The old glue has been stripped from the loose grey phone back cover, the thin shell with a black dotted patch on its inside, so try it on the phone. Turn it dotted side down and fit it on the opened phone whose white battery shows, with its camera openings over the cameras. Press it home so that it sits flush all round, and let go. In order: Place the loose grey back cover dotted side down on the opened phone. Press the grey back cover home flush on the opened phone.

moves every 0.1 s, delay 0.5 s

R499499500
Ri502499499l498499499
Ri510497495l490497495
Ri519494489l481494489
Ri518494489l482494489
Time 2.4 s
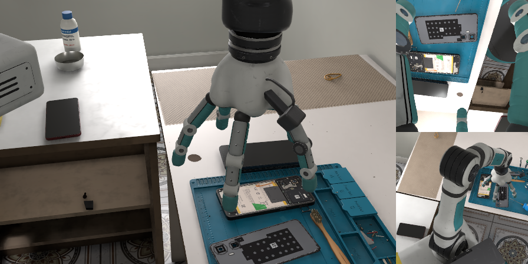C534 R514591372500600500419500559158t500410647i585472647m553573647r447573647l415472647e447453381

Ri516495489l484495489
Ri512496491l488496491
hold
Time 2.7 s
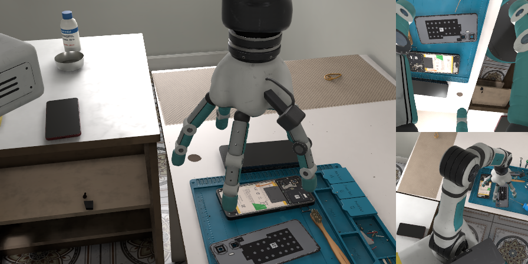C534 R514591372500600500419500559158t500410647i586472646m553573647r447573647l414472646e447452381

hold
R500500500
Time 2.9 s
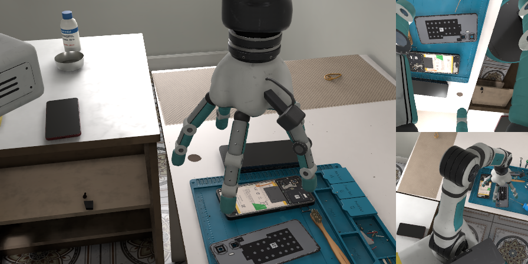C534 R514591372500600500419500559158t500410647i594469642m553573647r447573647l406469642e447452381

R501500500500501500500t500504500m498497500r502497500
R503500500t500507500m496494500r504494500
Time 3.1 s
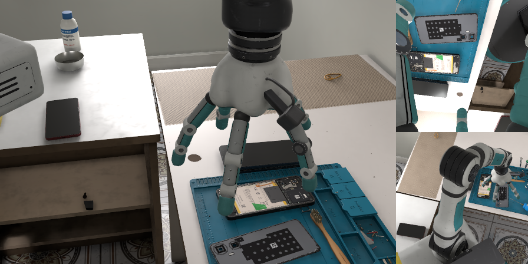C534 R514591372500600500419500559158t500410647i608465634m553573647r447573647l392465634e447452381

R505501500500503500500t500510500m494492500r506492500
R506504500500504500500t500510500m494492500r506492500
R506507500500505499500t500509500m494492500r506492500
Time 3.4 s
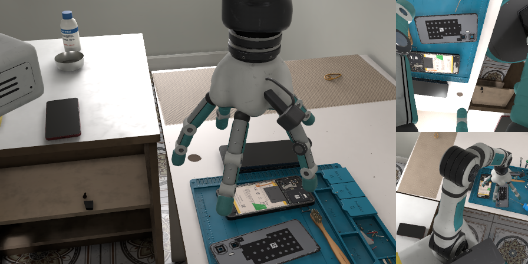C534 R514591372500600500419500559158t500410647i612463630m553573647r447573647l388463630e447452381

R507509500499506499500t500507500m494492500r506492500
R507511500499507500500t500505500m494491500r506491500
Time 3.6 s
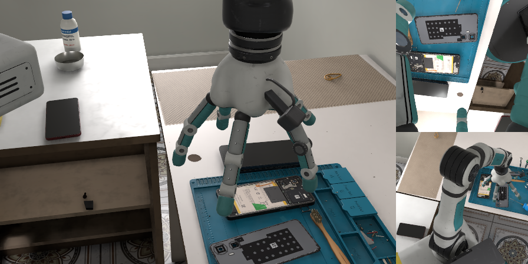C534 R514591372500600500419500559158t500410647i613463629m553573647r447573647l387463629e447453381

R505513501500508500500t500505500m494491500r506491500
R504514500500508499500t500506500m493491500r507491500
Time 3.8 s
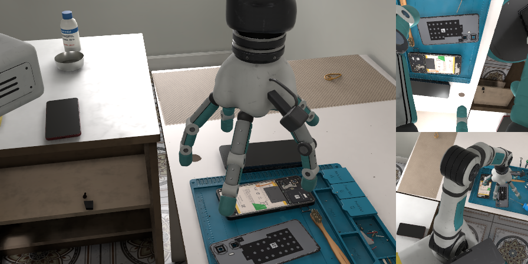C534 R515591372500600500420500560152t500416647i613463629m550568647r450568647l387463629e448453381

R503513500500507499500t500507500m493491500r507491500
R503513500500507499500t500508500m493491500r507491500
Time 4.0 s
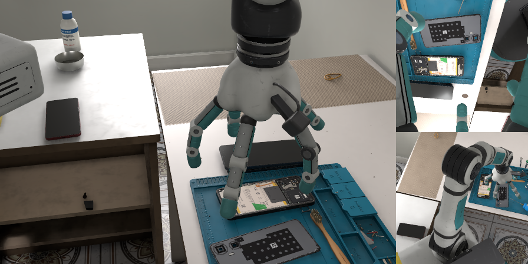C534 R517592372500600500422500563139t500422647i613463629m546563647r454563647l387463629e450454381

R503514500499508499500t500508500m493491500r507491500
R501514500499508500500t500508500m497496500r503496500
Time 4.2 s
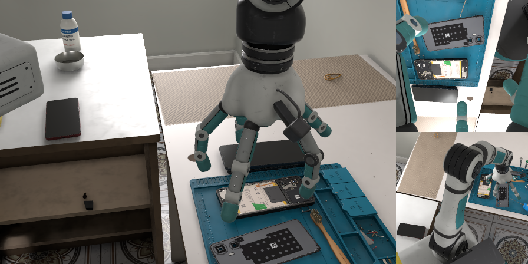C534 R519595372500600499426501567125t500428647i613463629m541556647r459556647l387463629e453456381

R501514500500507500500t500508500m497496500r503496500
R501514500500507499500t500509500
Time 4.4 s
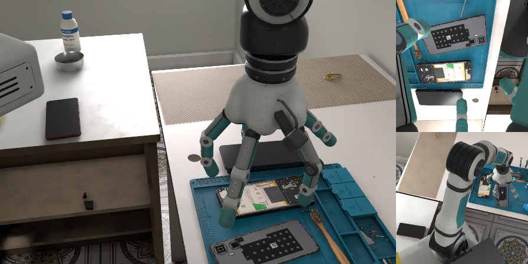C534 R520598372500600499429501571117t500430647i613463629m538552647r462552647l387463629e455457380

R501514500500508499500t500505500
R501514500499508499500t500505500
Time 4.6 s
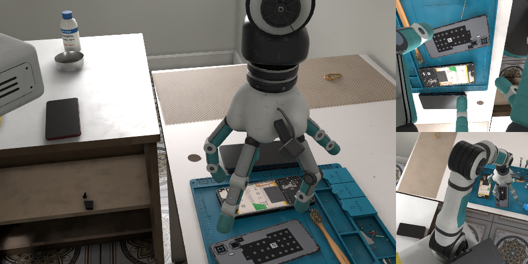C534 R521601372501600499434501575102t500436647i613463629m533545647r467545647l387463629e458459380

R501514500499507499500t500503499m498497499r502497499
R500514500500507499500t500508498i498501502m495494498r505494498l502501502
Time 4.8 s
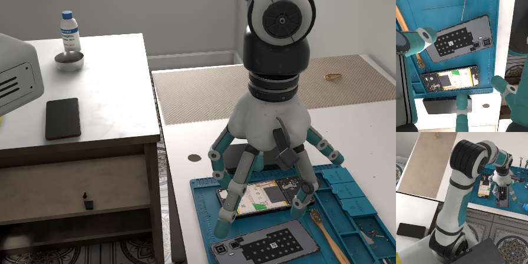C534 R521605372501600498439502579091t500441647i613463629m530541647r470541647l387463629e460460380

R500514500500507499500t500501500i500500499m500499500r500499500l500500499
R500513500500507499500t500500501i500500499m501502500r499502500l500500499
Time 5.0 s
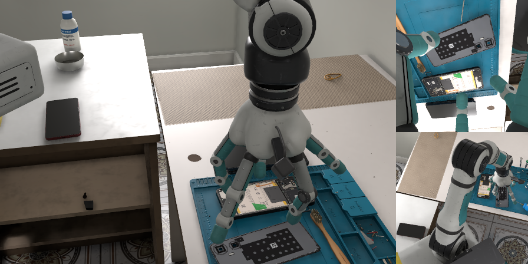C534 R522607372501600499442502581087t500445647i613463629m529540647r471540647l387463629e462462380

R500512500500506500500t500498501i501500499m502503501r498503501l499500499
R499510500500506500500
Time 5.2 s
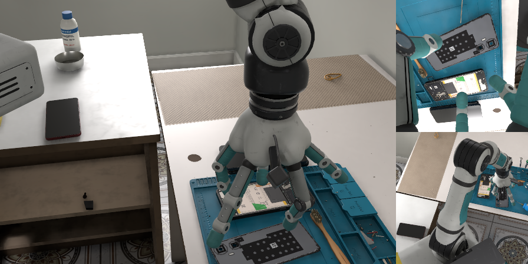C534 R522611372501600498448502585082t500449647i613463629m528539647r472539647l387463629e465464380

R499507500500504499500
R499504500500503499500
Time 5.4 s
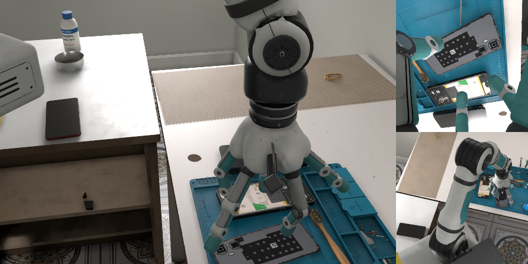C534 R522614372502600498452503588076t500453646i613463629m527537646r473537646l387463629e467466380

R499502500
hold
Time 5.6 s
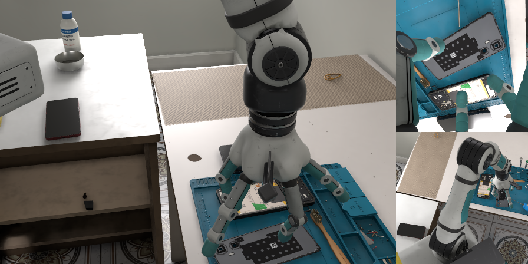C534 R523617372502600498457503590076t500453646i612464630m527537646r473537646l388464630e469468379

hold
hold
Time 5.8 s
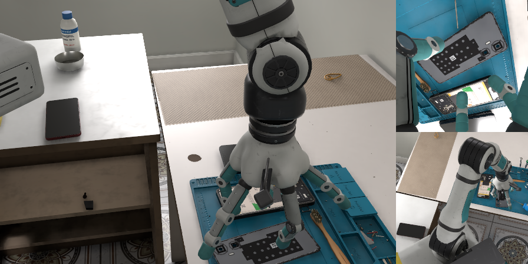C534 R523620372502600498461503592078t500452647i613463629m528538647r472538647l387463629e470469379

hold
hold
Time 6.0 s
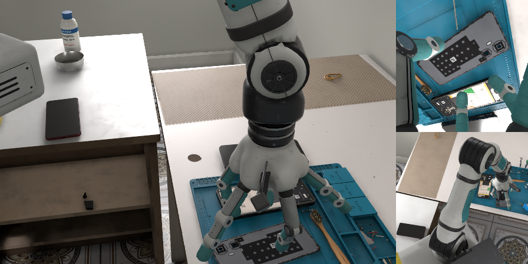C534 R523621372502600497463503593079t500452647i613464629m528538647r472538647l387464629e471470379

R498499500
hold
hold
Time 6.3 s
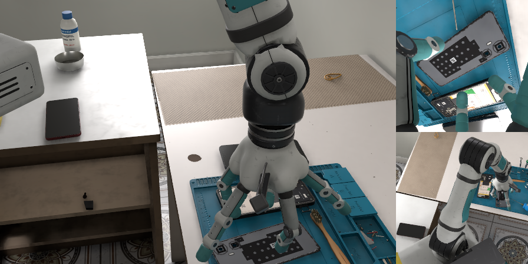C534 R523621372502600497464503593079t500452647i613464629m528538647r472538647l387464629e471470379

hold
R499502500
R499506500
R499511500
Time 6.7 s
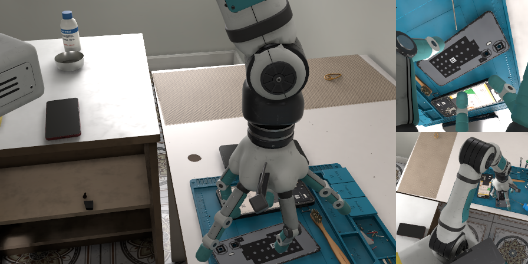C534 R522621372502600497464503593079t500452647i613464629m528538647r472538647l387464629e471470379

R500514501
R499516501
R499515500
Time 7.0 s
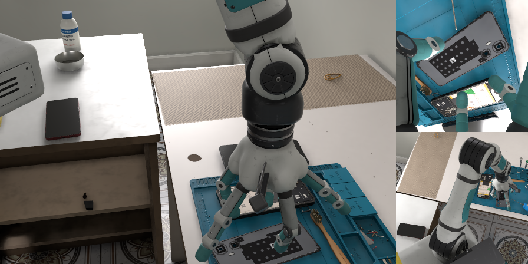C534 R522621372502600497464503593079t500452647i613464629m528538647r472538647l387464629e471470379

R499512500
R499507500
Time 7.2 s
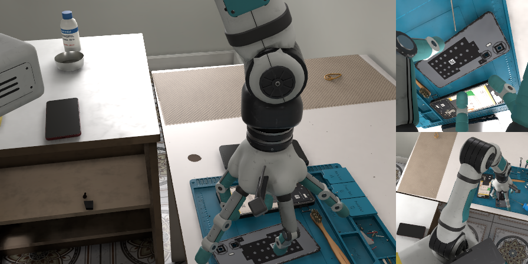C534 R522623372502600497464503593079t500452647i613464629m528538647r472538647l387464629e472471379

R499504500499500500500
R499503500
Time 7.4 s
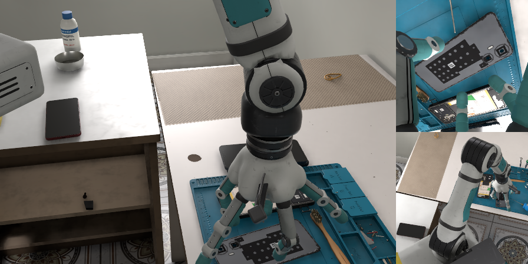C534 R522626372502600497464503593079t500452647i613464629m528538647r472538647l387464629e474473379

R499504500
R499504500
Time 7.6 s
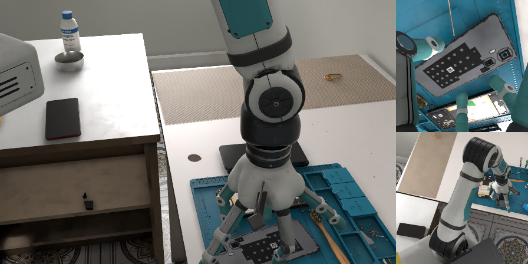C534 R522629372502600497464503593079t500452647i613464629m528538647r472538647l387464629e476475379

hold
hold
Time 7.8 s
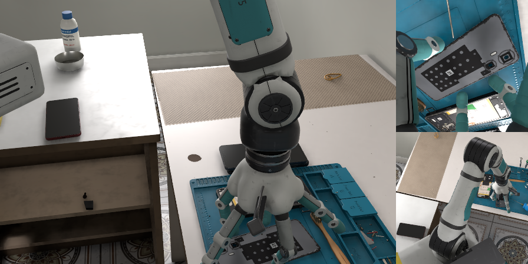C534 R522631372502600497464503593079t500452647i613464629m528538647r472538647l387464629e477477379

hold
hold
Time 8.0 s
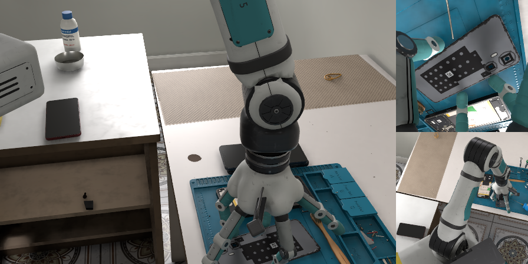C534 R522632372502600497464504593079t500452647i613464629m528538647r472538647l387464629e477477379

Rt500512500
Rt500519500
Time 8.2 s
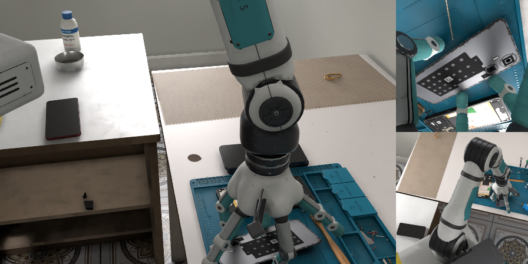C534 R522633372502600497464504593079t500452647i613464629m528538646r472538647l387464629e478478379

hold
Rt500517498
Rt500516497
Rt500514497
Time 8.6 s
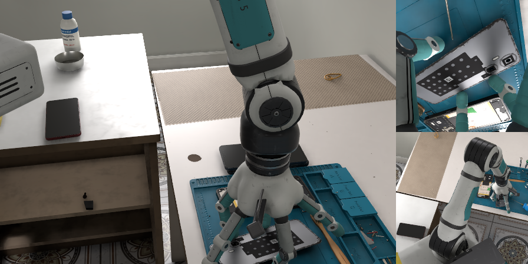C534 R522633372502600497464503593079t500452647i613464629m528538646r472538647l387464629e478478379

Rt500506498
hold
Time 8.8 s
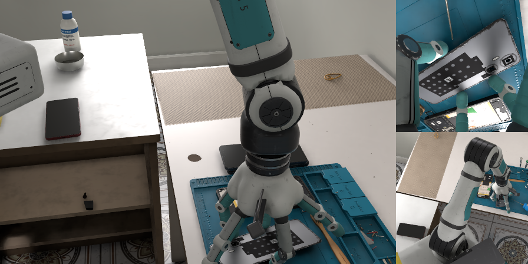C534 R522633372502600497464503593075t500459647i613464629m528538646r472538647l387464629e478478379

hold
R499501501t500476498m498497500r502497499
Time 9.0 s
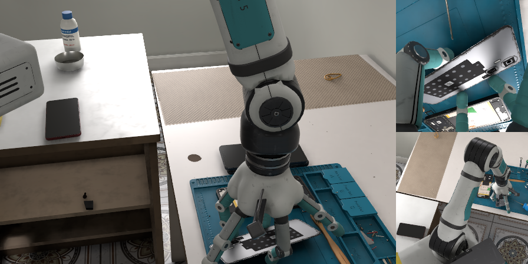C534 R522633372502600497464503593068t500469647i613464629m528538646r472539647l387464629e478478379

R498501502t500480494m496494496r504494495
R498500502t500489490m494492492r506491491
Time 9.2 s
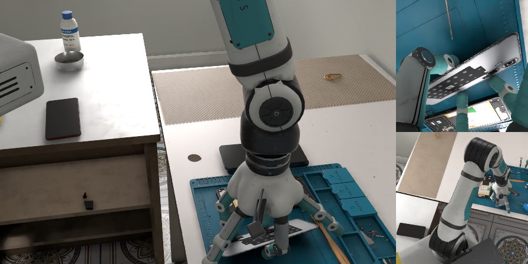C534 R522632372502600497464503593059t500482645i613464629m528539646r472539647l387464629e478478379

R498498503t500501492m493491490r506491489
R498497503t500501496m497496494r503496494
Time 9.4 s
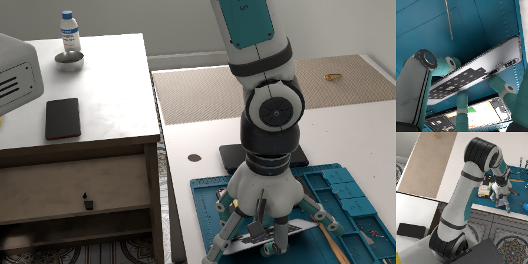C534 R522632372502600497464503593058t500484644i613464629m528539646r472539647l387464629e478478379

R498497502t500500499m497496494r502497494
R499497502
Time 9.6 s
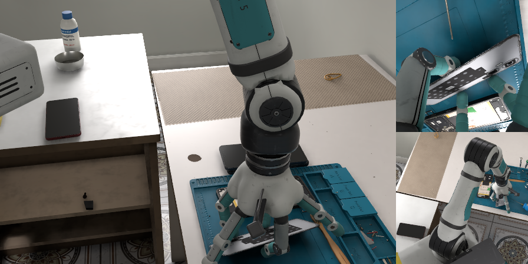C534 R522633372502600497464503593062t500478644i613464629m528538646r473538647l387464629e478478379

R499497502
R498497502t500501500m500500499r501499500
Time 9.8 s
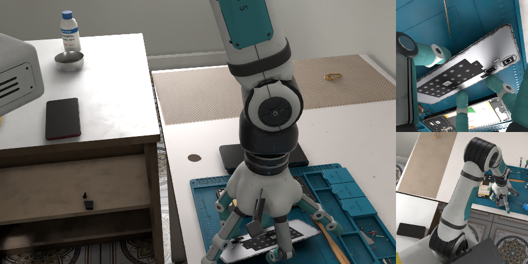C534 R522633373502600497464504593064t500465640i613464629m525535644r475534644l387464629e478478379

R498497501t500507499i497501502m496494496r505494497l503501502
Rt500499501i500499500m500500499r500499500l500499500
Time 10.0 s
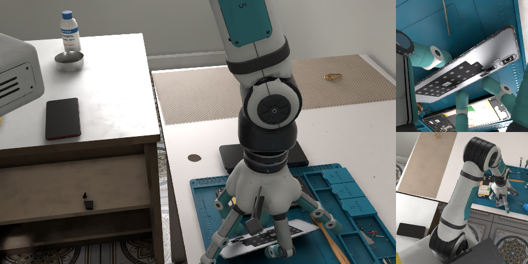C534 R522632373502600497464504593052t500467634i613464629m521528637r480528636l387464629e478477380

Rt500499498i501499499r499501500l499499499
R499499500t500498499
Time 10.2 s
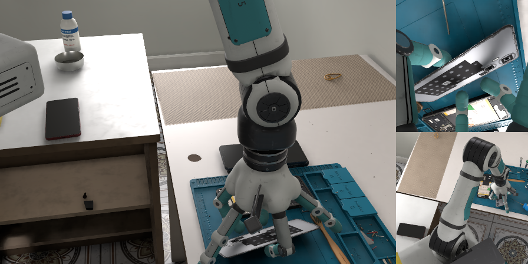C534 R522632374502600497464504593050t500467634i613464629m519526634r481527633l387464629e477477380

Rr499502501
hold
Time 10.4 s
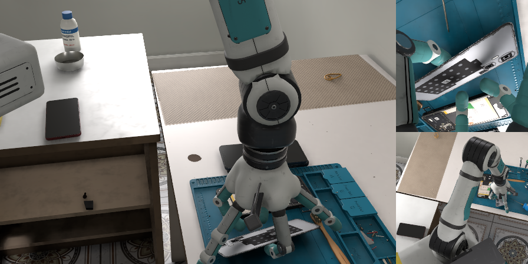C534 R522632374502600497464504593049t500467634i613464629m519526633r481526632l387464629e477477380

Rt500501500m499499501r501499501
R499498501t500505500m497496501r503496500
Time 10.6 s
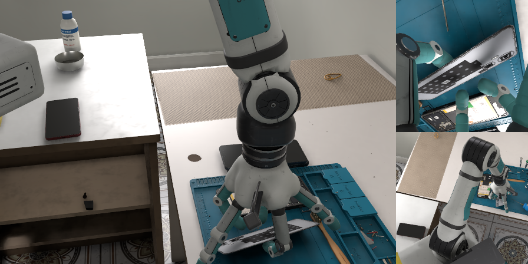C534 R521631374502600497464504593042t500470634i611464630m517523631r483523631l389464630e477476380

R498496502501500500500m497496500
R498494502t500503500m497496500r503496500
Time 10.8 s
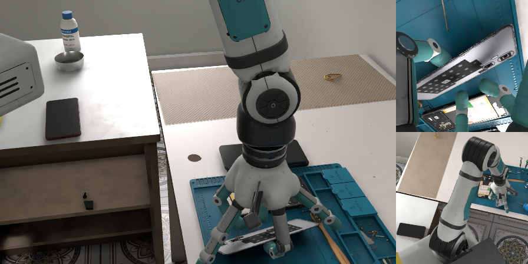C534 R521631374502600497464504593047t500468633i613463629m518525632r482525632l387463629e477476380

R498493502t500502500m497496500r503496500
R498492503501500501500t500505500m497496500r503496500
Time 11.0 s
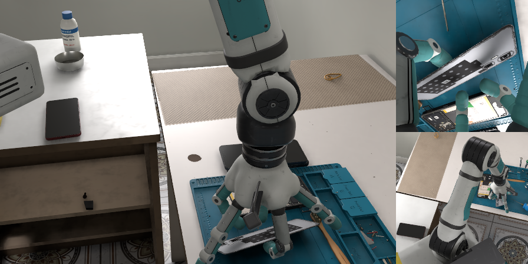C534 R521631374502600497464504593048t500468633i613463629m519526632r481526633l387463629e477476380

R499492503t500506500m497496500r503496500
R499492502t500505500m497496500r503496500
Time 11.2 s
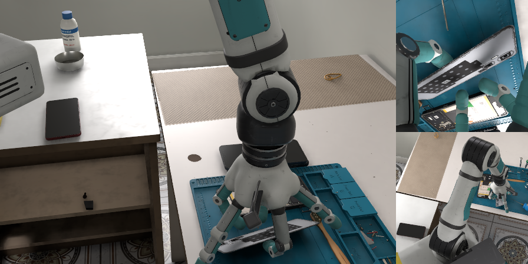C534 R521631375502600497464504593043t500471633i613463629m517524633r483524633l387463629e477476380

R498493503t500505500m497496500r503496500
R497493504501500500500t500505500m497496500r503496500
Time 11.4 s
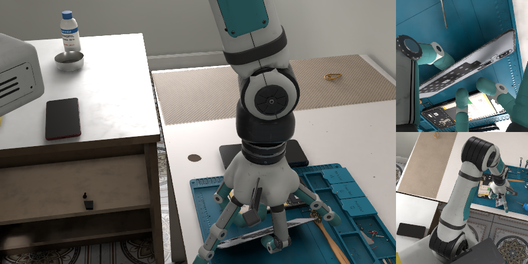C534 R521630375502600497464503593038t500472633i613463629m516521633r484522633l387463629e476475380

R497494504t500505500m497496500r503496500
R497494504t500505500m497495500r503496500
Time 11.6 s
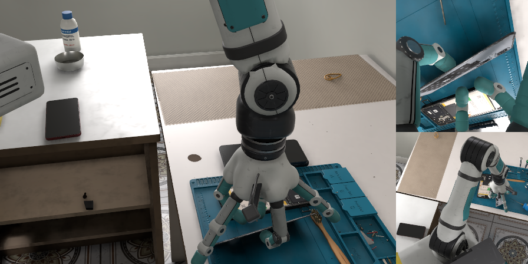C534 R521628376501600498464502593032t500475633i613463629m514519633r486519633l387463629e475474381

R497494505501500501500t500505500m497495500r503495500
R497495505t500506499m497495499r503495499
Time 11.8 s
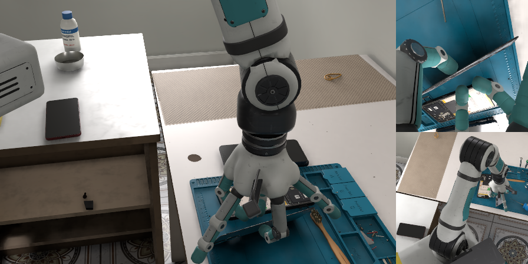C534 R521627376501600498464502593026t500479633i613463629m512517633r488517633l387463629e474473381

R498496505t500506499m496495499r503495499
R498497505t500505500m496496500r504496500
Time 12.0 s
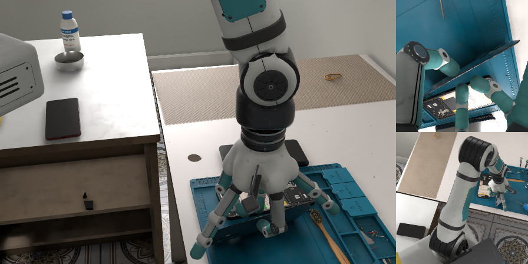C534 R520626377501600499463502593021t500481633i613463629m511515633r489515633l387463629e473472381

R498497504t500505500m496496500r504496500
R498498502t500503500m496497501r505495501
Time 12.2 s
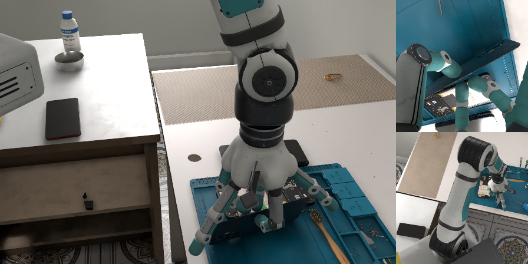C534 R520624378501600499464501593014t500485633i613463629m509512633r491512633l387463629e473471382

R498499501t500501498i499501501m497498497r502499497l501501501
R499499501t500502496i495502505m497498495r503498495l505502505
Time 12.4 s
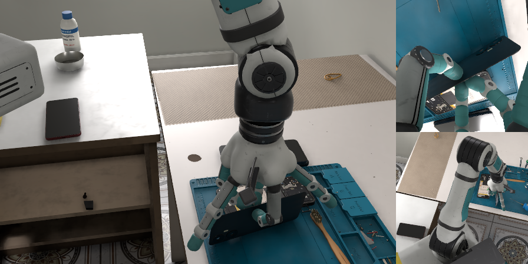C534 R520624379500600500464500593009t500488633i613463629m508510633r492510633l387463629e472471382

Rt500503497i494502505l506502505
Rt500504498i494502505m496497497r504497497l506502505
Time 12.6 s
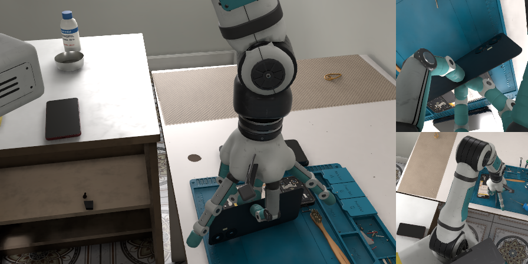C534 R519623380500600500464500593003t500491632i613463629m506507633r493508633l387463629e472470383

R499499500i494502505l506502505
R499497500i494502505l506502505
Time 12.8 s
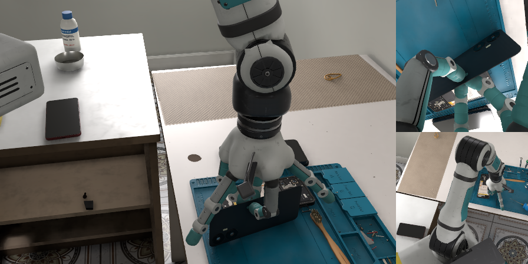C534 R519623381500600500464500593001t500492634i613463629m506506635r494507635l387463629e471470383

R499495500i494502504l506502504
R499492500i497501502l503501502
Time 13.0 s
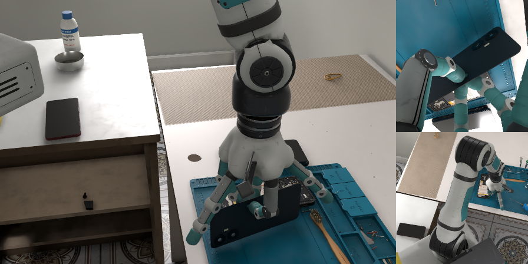C534 R519623381500600500464500593001t500492632i612464630m506506634r493507634l388464630e471470383

R499490500i499501501l501501501
R499489500i497501502l503501502
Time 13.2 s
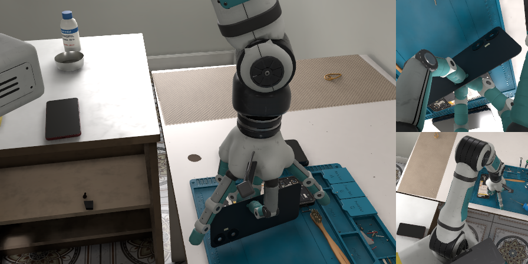C534 R519623381500600500464500593001t500493632i606465635m506506633r493507633l394465635e471470383

R499490500i498501501m495496496l502501501
R499494500
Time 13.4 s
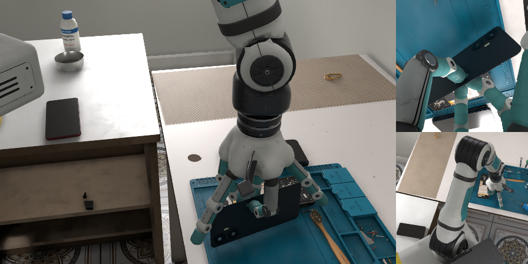C534 R519622381500600500464500593001t500493632i603466637m506506634r493507634l397466637e471470383

Ri499500500l501500500
hold
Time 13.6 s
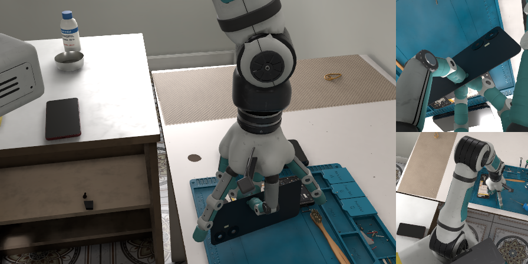C534 R519621381500600500464500593001t500493632i600467639m506506634r493507634l400467639e470469383

hold
hold
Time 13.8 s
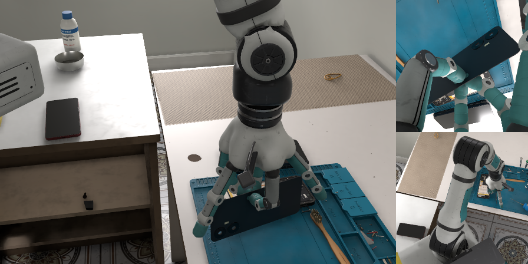C534 R519618381500600500464500593001t500493632i599468640m506506634r493507634l401468640e469467383

R499498500500504500500
R499497500501509500500
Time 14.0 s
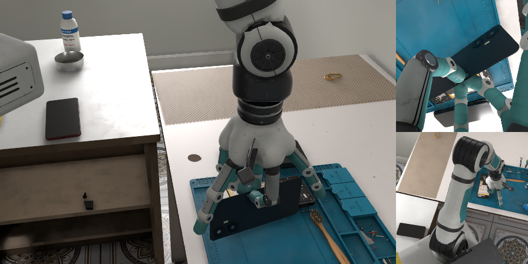C534 R519617381500600500464500593001t500493633i598468640m506506634r493507634l402468640e468467383

R500496501501515501500
R501494501501520501500
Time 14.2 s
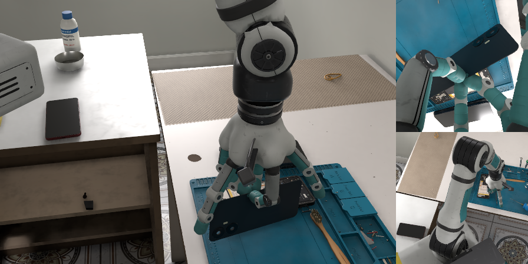C534 R519617381500600500464500593001t500493633i598468640m506506634r493507634l402468640e468467383

R502492502501527501500
R502491502501533501500
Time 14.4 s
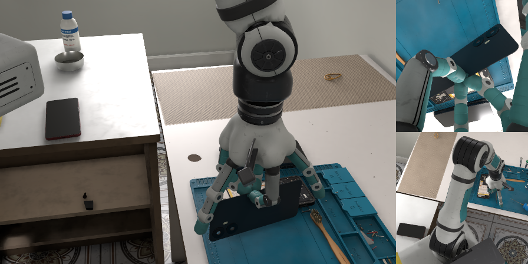C534 R519617381500600500464500593001t500493633i598468640m506506634r493507634l402468640e468467383

R502491503502537502500
R503491504502539503500
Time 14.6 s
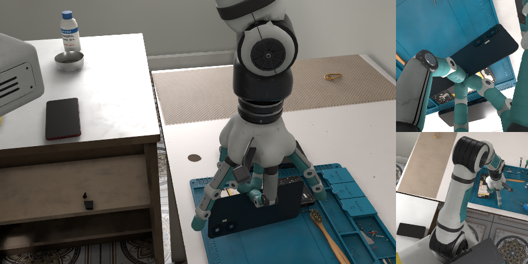C534 R519617381500600501472499596001t500493633i598468640m506506634r493507634l402468640e468466383

R503491504501540503500
R504491504501540503500
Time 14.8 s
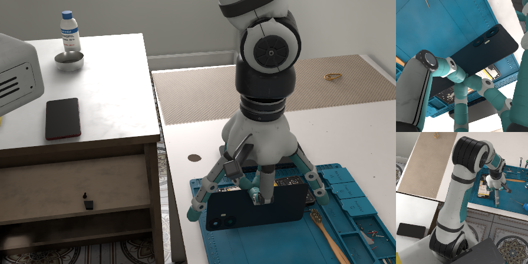C534 R519616381499600501483499599001t500493633i598468640m506506634r493507634l402468640e467466383

R504491504501540503500
R504491505501539504500
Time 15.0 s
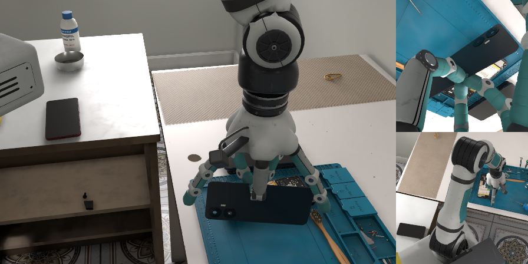C534 R520614382499600502514498599001t500493633i598468640m506506634r493507634l402468640e466465383

R504492505500539504500
R505493506500540504500
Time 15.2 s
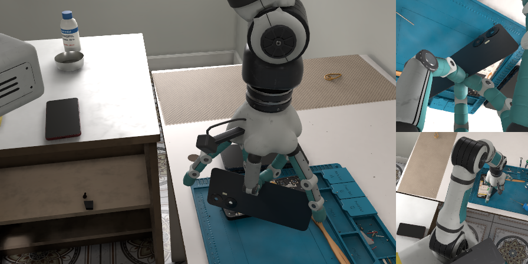C534 R521612383498600504536497593001t500493633i598468640m506506634r493507634l402468640e466465383

R505494506500540504500t500503499
R505495506500539505500
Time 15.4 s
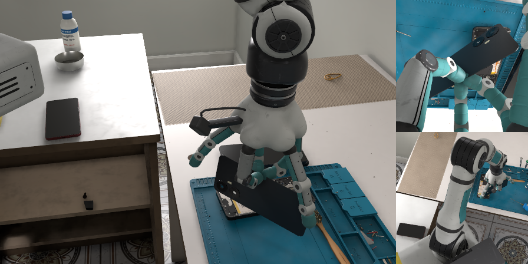C534 R522610384497600506567498574001t500493633i598468640m506506634r493507634l402468640e465464383

R505496506500539505500
R506496507500540505500
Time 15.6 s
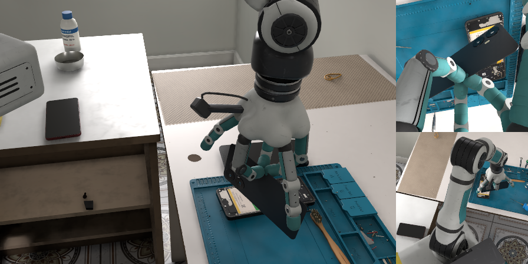C534 R522609385496600507581499558001t500493633i598468640m506506634r493507634l402468640e465464383

R507496507499540505500
R506498507499539506500
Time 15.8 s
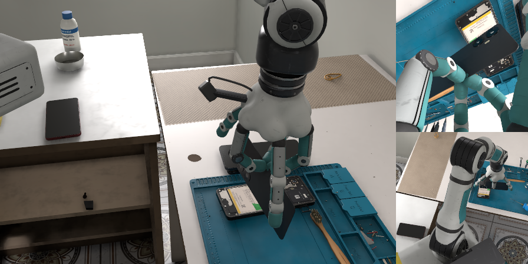C534 R524607386495600509597503525001t500493633i598468640m506506634r493507634l402468640e465464384

R506499507499539506500
R506500507499539506500
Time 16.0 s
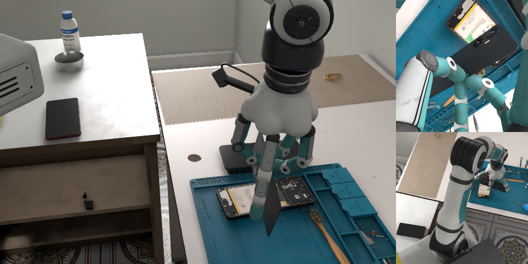C534 R525607387494599510600505503001t500493633i598468640m506506634r493507634l402468640e465464384

R506500507499537506500
R505500506499533506500
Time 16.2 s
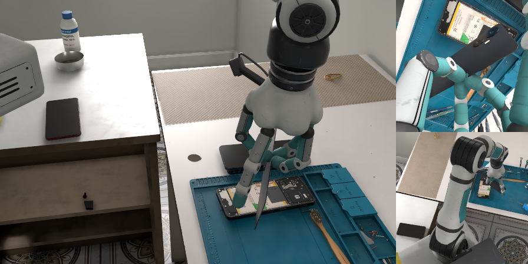C534 R526606389494599511596509474001t500493633i598468640m506506634r493507634l402468640e466465384

R504500505499527505500
R503500503499522504500
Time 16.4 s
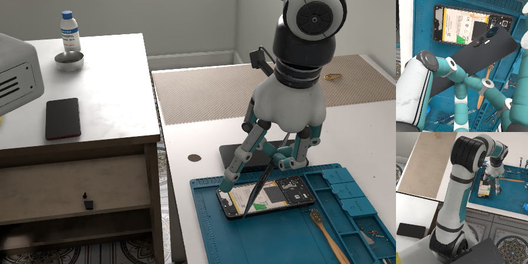C534 R528606391492599513580514442001t500493633i598468640m506506634r493507634l402468640e467466385

R501500502500515503500
R500500501500509501500
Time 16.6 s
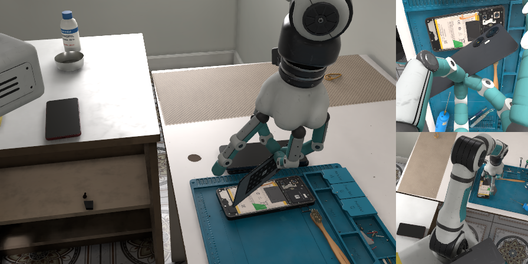C534 R530606392492599514560516421001t500493633i598468640m506506634r493507634l402468640e468467385

hold
R499499500500501500500m495495495
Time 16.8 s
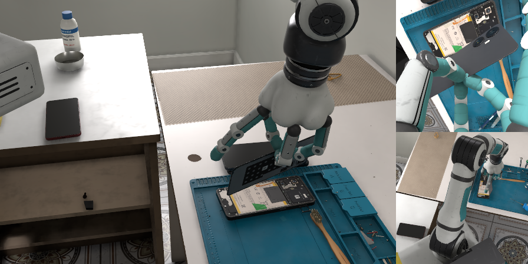C534 R531606394490598515539518410001t500493633i598468640m506506634r493507634l402468640e469468385

hold
hold
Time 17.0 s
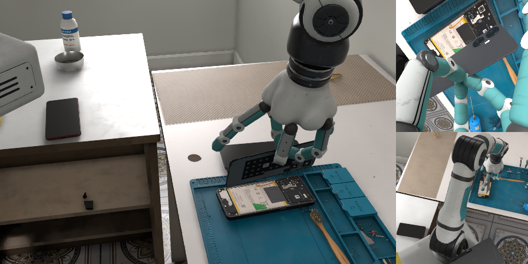C534 R532606394490598516525518405001t500493633i598468640m506506634r493507634l402468640e470468385

R499500502
R498502506
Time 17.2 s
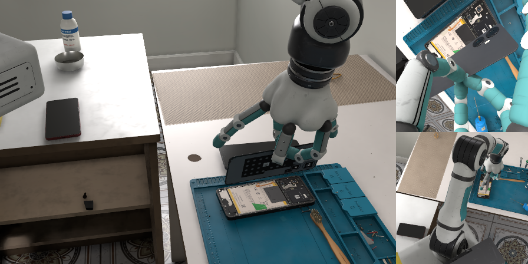C534 R532606395490598516520518404001t500493633i598468640m506506634r493507634l402468640e470469385

R497505510
R495507513
R495509515
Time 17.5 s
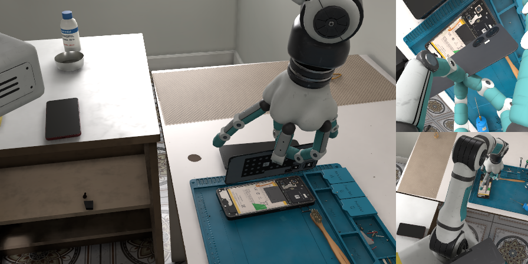C534 R532606395490598517519518404001t500493633i598468640m506506634r493507634l402468640e470469385

R495511515500501500500
R495513514
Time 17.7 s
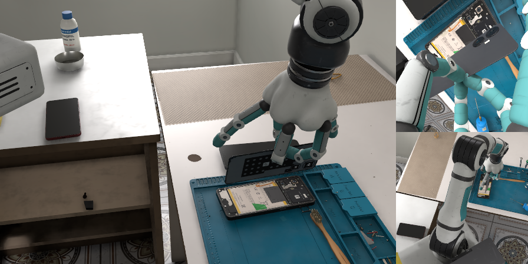C534 R532607395490598517520518404001t500493633i598468640m506506634r493507634l402468640e470469385

R496514512
R496515509
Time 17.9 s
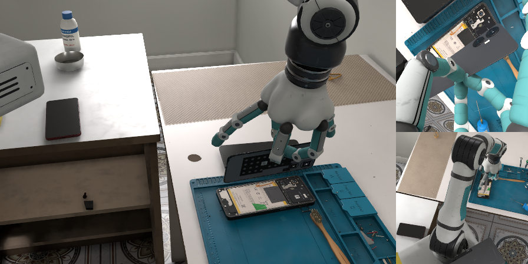C534 R531608398490598517520518404001t500493633i598468640m506506634r493507634l402468640e471469386

R498513506
R498509503
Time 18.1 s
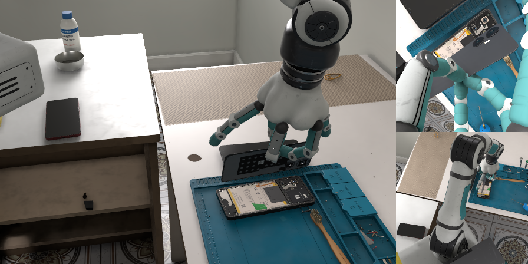C534 R531610400490598516520518404001t500493633i598468640m506506634r493507634l402468640e471470388

R499506501
R499503499
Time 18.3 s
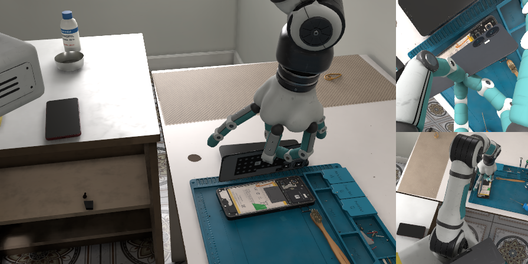C534 R530613403490598516519518403001t500493633i598468640m506506634r493507634l402468640e473471390

R499502499
R499501499
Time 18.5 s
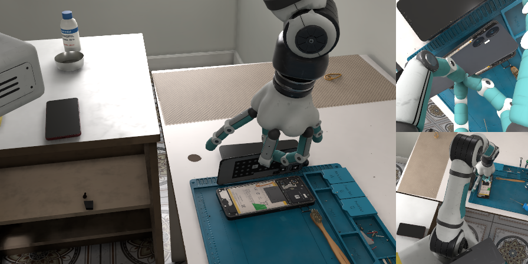C534 R529617406490598516519518403001t500493633i598468640m506506634r493507634l402468640e474473391

hold
hold
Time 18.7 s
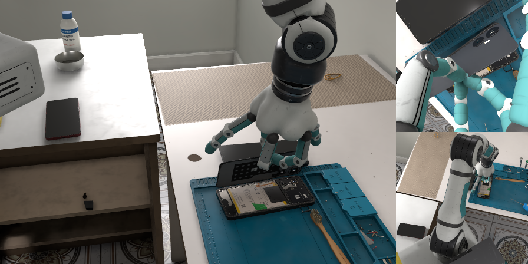C534 R529619406490598517519518403001t500493633i598468640m506506634r493507634l402468640e476475391

R499501499t500502499m497496496r503497498
R499502497t500501500m499499499r501499499
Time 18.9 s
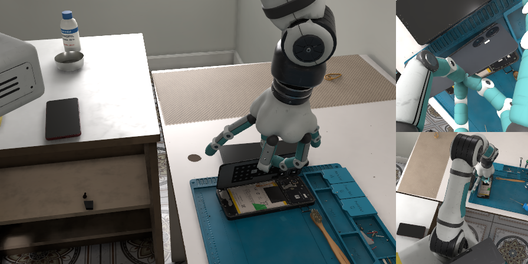C534 R529620406490598517519518403001t500493633i598468640m506506634r493507634l402468640e476475391

R500503496t500499500m500501500r500501500
R500504497r499501500
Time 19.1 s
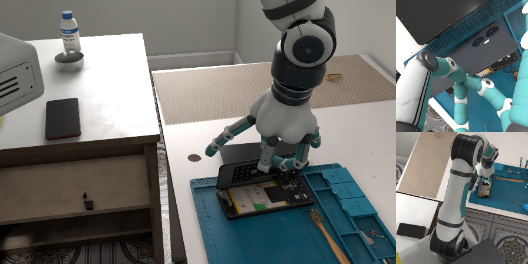C534 R529620406490598517519518403001t500493633i598468640m506506634r493507634l402468640e476475391

R500504497500499499500t500499500m500501500
R500504496500499498500t500498500m501501500r499501500
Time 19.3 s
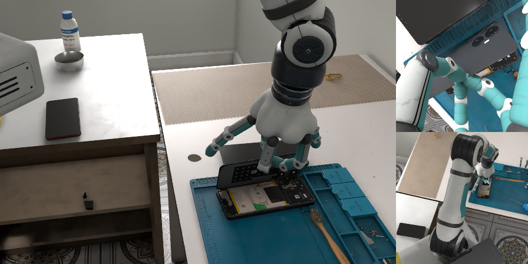C534 R529620406490598517519518403001t500493633i598468640m506506634r493507634l402468640e476475391

R500504495499499498500t500496500m502502499r498502499
R500504495t500492500i505498497m503505499r497505499l495498497
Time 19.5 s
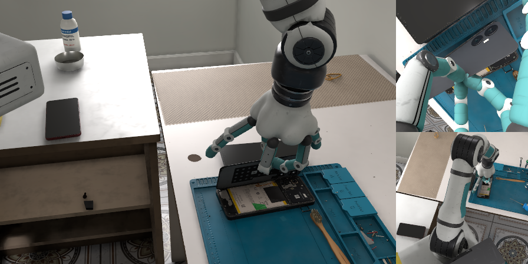C534 R529620405490598517519518404001t500493633i598468640m506506634r493507634l402468640e476476391

R500505495500499498500t500491500i509497494m504507499r496507499l491497494
R500506496t500490499i511497492m505509499r496508499l489497492
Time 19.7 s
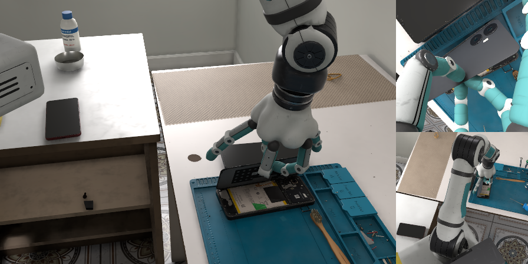C534 R530621405490598517519518404003t500492633i598468640m507507634r492508634l402468640e477476391

R500506496500500498500t500490500i509497493m506509500r495509500l491497493
R500506497499500498500t500490500i507498494m506509500r494509500l493498494
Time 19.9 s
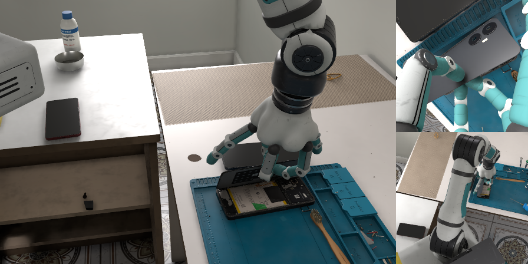C534 R530622404491598517520518404005t500491633i598468640m507508634r492508634l402468640e477477390

R499506497499499498500t500490500m506509500r494509501
R499506498
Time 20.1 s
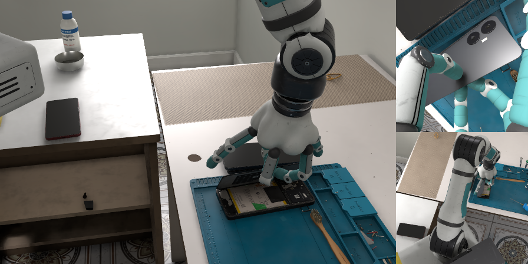C534 R530623403492598516521517404009t500488633i599468640m508509633r491510633l401468640e478477390

R499506498500499499500
R499506499500499498500r499501499
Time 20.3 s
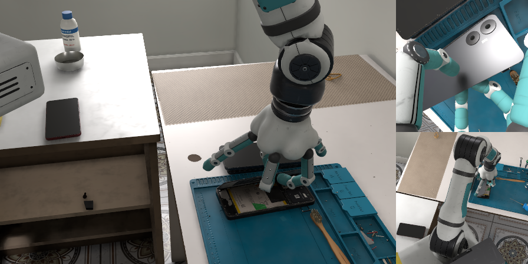C534 R530625402493598516522517404024t500480633i607465634m512515633r488516633l393465634e478478389

R499506499
R499506499
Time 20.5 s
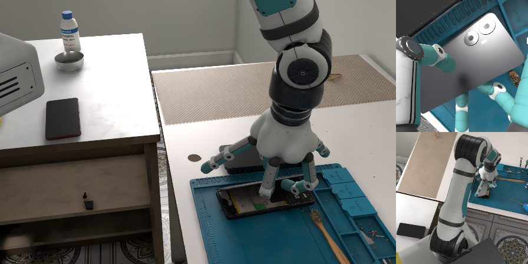C534 R531626401494599516522516404033t500475633i610464631m515519633r485520633l390464631e479479389

R499505498
R500505498
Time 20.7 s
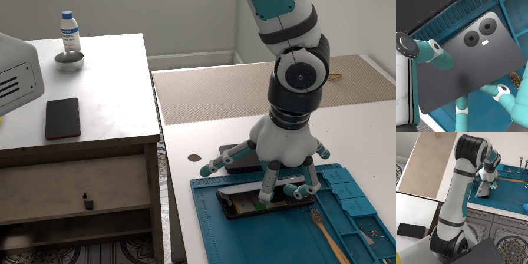C534 R531628401495599515523516404046t500469633i612464630m518525633r482525634l388464630e479479389

R500504497
R500504496
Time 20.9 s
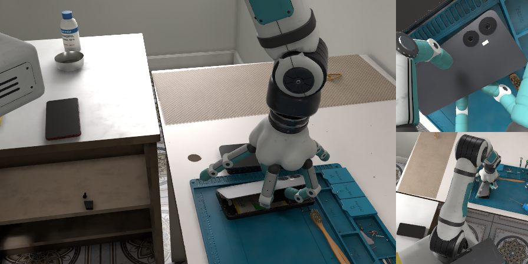C534 R531629401496599515524515404047t500468633i612464630m519525633r481526633l388464630e480480389

R500503495
R500502496
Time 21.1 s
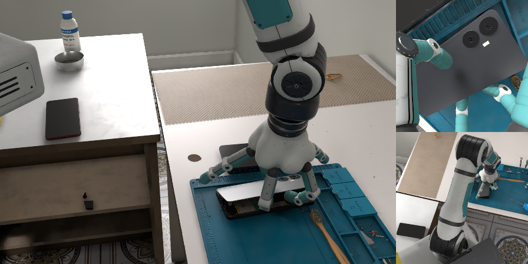C534 R531631400496599515524515404047t500468633i612464630m519526633r481526633l388464630e481481389

R500501496
R500501496
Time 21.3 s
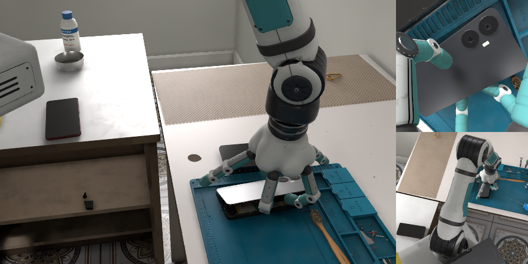C534 R531632400496599515524515404047t500468633i612464630m519526633r481526633l388464630e481482389

R500500497
R500500497
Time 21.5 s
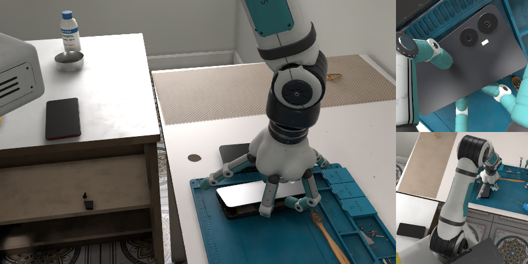C534 R531633399496599515524515404047t500468633i612464630m519526633r481526633l388464630e482483388

R500500497
R499500497
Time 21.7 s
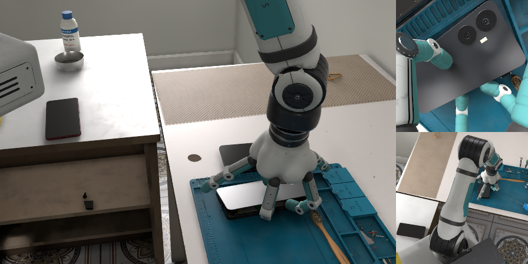C534 R531634398497599515524515404047t500468633i612464630m519526633r481526633l388464630e482483388

hold
hold
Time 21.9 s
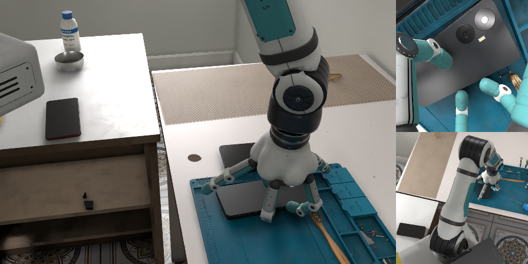C534 R531634398497599515524515404047t500468633i612464629m519526633r481526633l388464630e483484387

hold
R499497500499500500500
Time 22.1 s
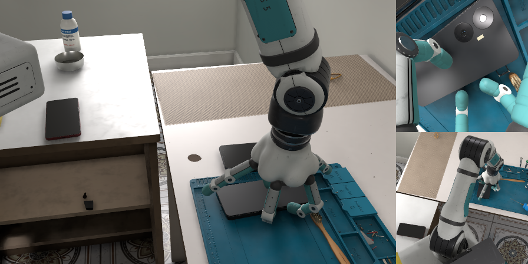C534 R532634397497599515524515404047t500468633i612464629m519526633r481526633l388464630e483484387

R498494501497500499500
R495492505495500499500
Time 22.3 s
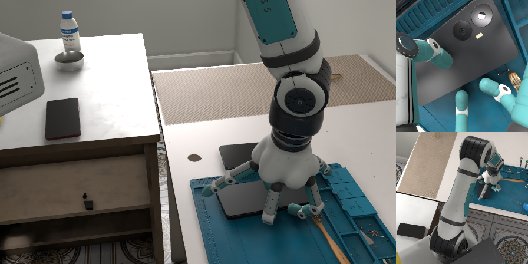C534 R532634396497599515524515404047t500468633i612464629m519526633r481526633l388464630e483484387

R493493508493500499500
R492497510493500498500
R492502510493500498500
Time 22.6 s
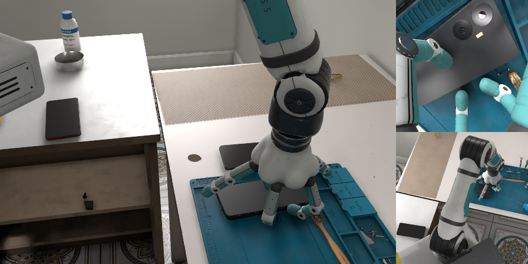C534 R532635396497599515524515404047t500468633i612464629m519526633r481526633l388464630e483484387

R494503507495500498500
R497503503497500499500
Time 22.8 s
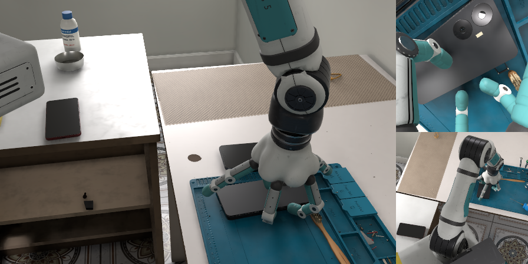C534 R532634396497599513524513404047t500468633i612464629m519526633r481526633l388464630e482483387

R498503500
R499503500499500500500
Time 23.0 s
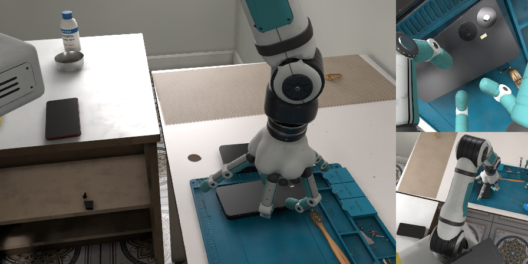C534 R530632398498600508524509403047t500468633i612464629m519526633r481526633l388464630e481482390

R499502500
R499501500
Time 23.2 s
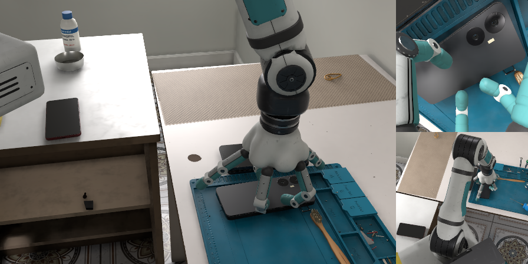C534 R529633400499600503524503403047t500468633i612464629m519526633r481526633l388464629e480481393

hold
R499501499500499500500
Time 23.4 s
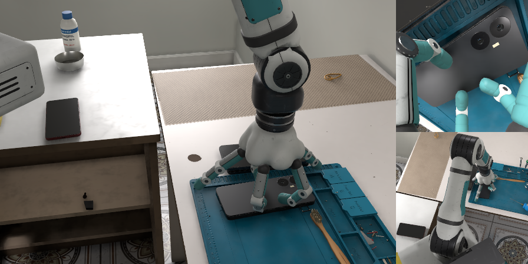C534 R528634401500600501524501403047t500468633i612464629m519526633r481526633l388464629e480481395

hold
R499501500500499500500
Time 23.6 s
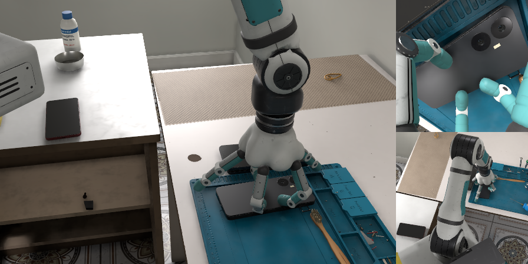C534 R528634401500600500524500403047t500468633i612464629m519526633r481526633l388464629e481482395

R499501500
R499502500
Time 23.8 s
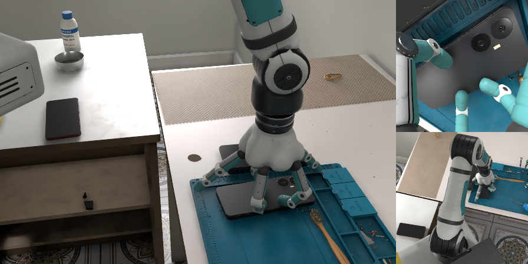C534 R528635401500600500524500403047t500468632i612464629m519526632r481526632l388464629e481482395

R499503500m501501501r500501501
R499504500
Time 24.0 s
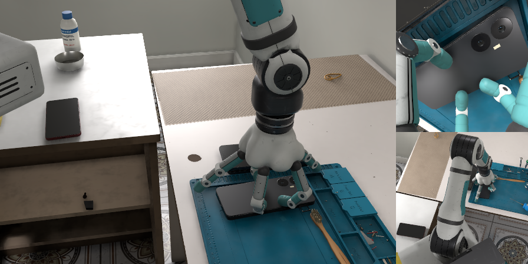C534 R528635401500600500525500403047t500468632i612464629m519526632r481525632l388464629e481482395

R499505499t500499501
hold
Rt500499502
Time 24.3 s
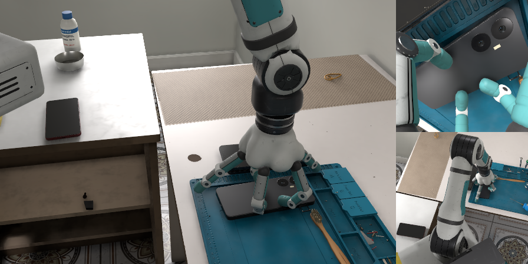C534 R528635401500600500525500403047t500468632i612464629m518526632r481525632l388464629e481482395

hold
Rm501502502
Rr500502502
hold
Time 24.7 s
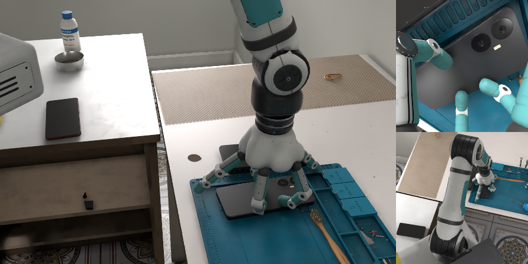C534 R528635401500600500525500403047t500468632i612464629m518525632r481525632l388464629e481482395

R499502500m502502502
R499498500t500499503m502502503
R499491499r500502502
R499482499r500501501
R499471500t500500499m500500499r500499499
R499464500m499499498
R499461500
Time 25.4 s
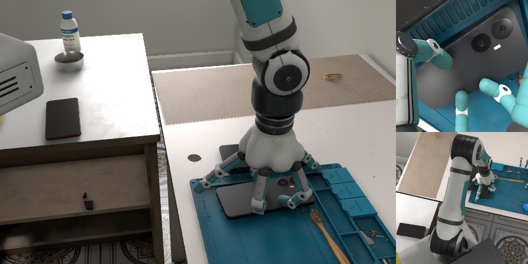C534 R528635401500600500525500403047t500468632i612464629m518526632r481526632l388464629e481482395

R499463499t500500499
R499467500
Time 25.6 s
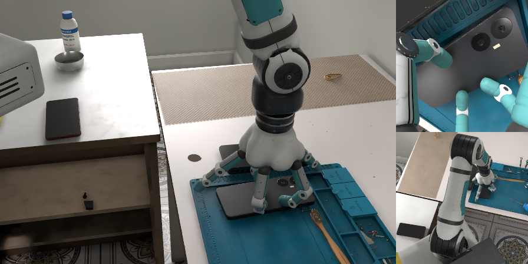C534 R528634401500600500525500403050t500468634i612464629m520527634r481527634l388464629e480481395

R499473500
R499484500
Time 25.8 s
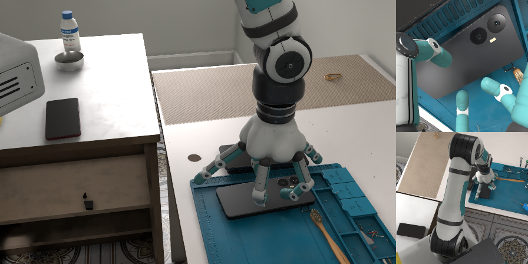C534 R528630401500600500525500403050t500467635i612464629m520527635r481527634l388464629e477477395

hold
R499499499
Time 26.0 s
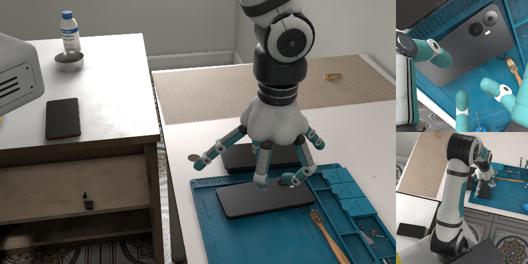C534 R528620401500600500525500403049t500468633i612464629m519526633r481526633l388464629e473472394

hold
hold
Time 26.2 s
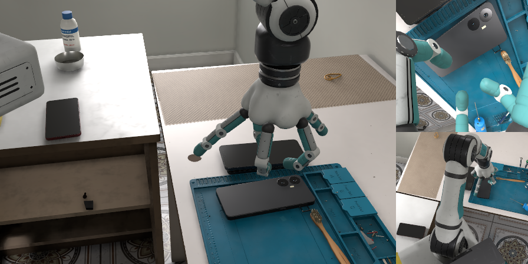C534 R528613401500600500525500403048t500468633i612464629m519526633r481526633l388464629e469468394

hold
hold
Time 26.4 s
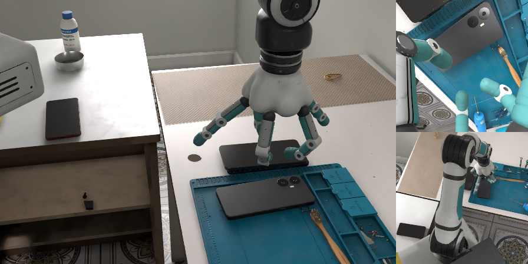C534 R528609401500600500525500403048t500468633i612464629m519526633r481526633l388464629e466466393

hold
hold
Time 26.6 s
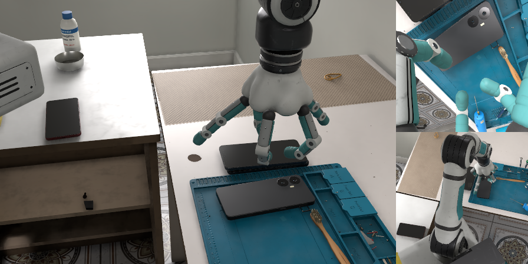C534 R528609401500600500525500403048t500468632i612464629m519526633r481526633l388464629e466466393

hold
hold
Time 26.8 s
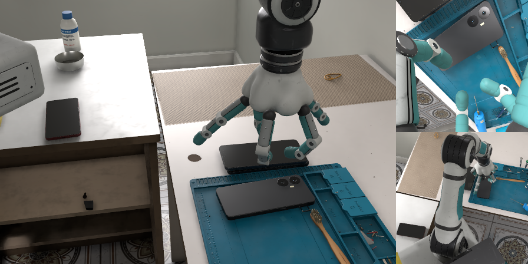C534 R528609401500600500525500403048t500468632i612464629m519526633r481526633l388464629e466466393

hold
hold
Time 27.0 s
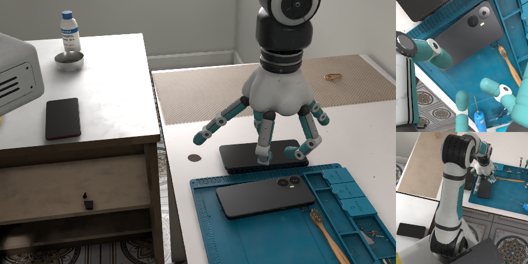C534 R528609401500600500525500403048t500468632i612464629m519526633r481526633l388464629e466466393

hold
hold
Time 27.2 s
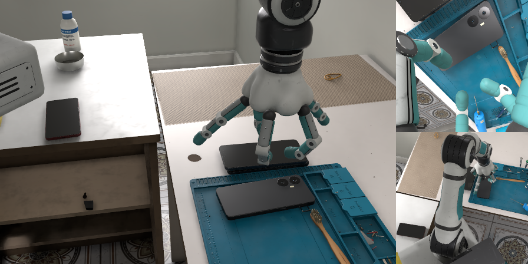C534 R528609401500600500525500403048t500468632i612464629m519526633r481526633l388464629e466466393

done
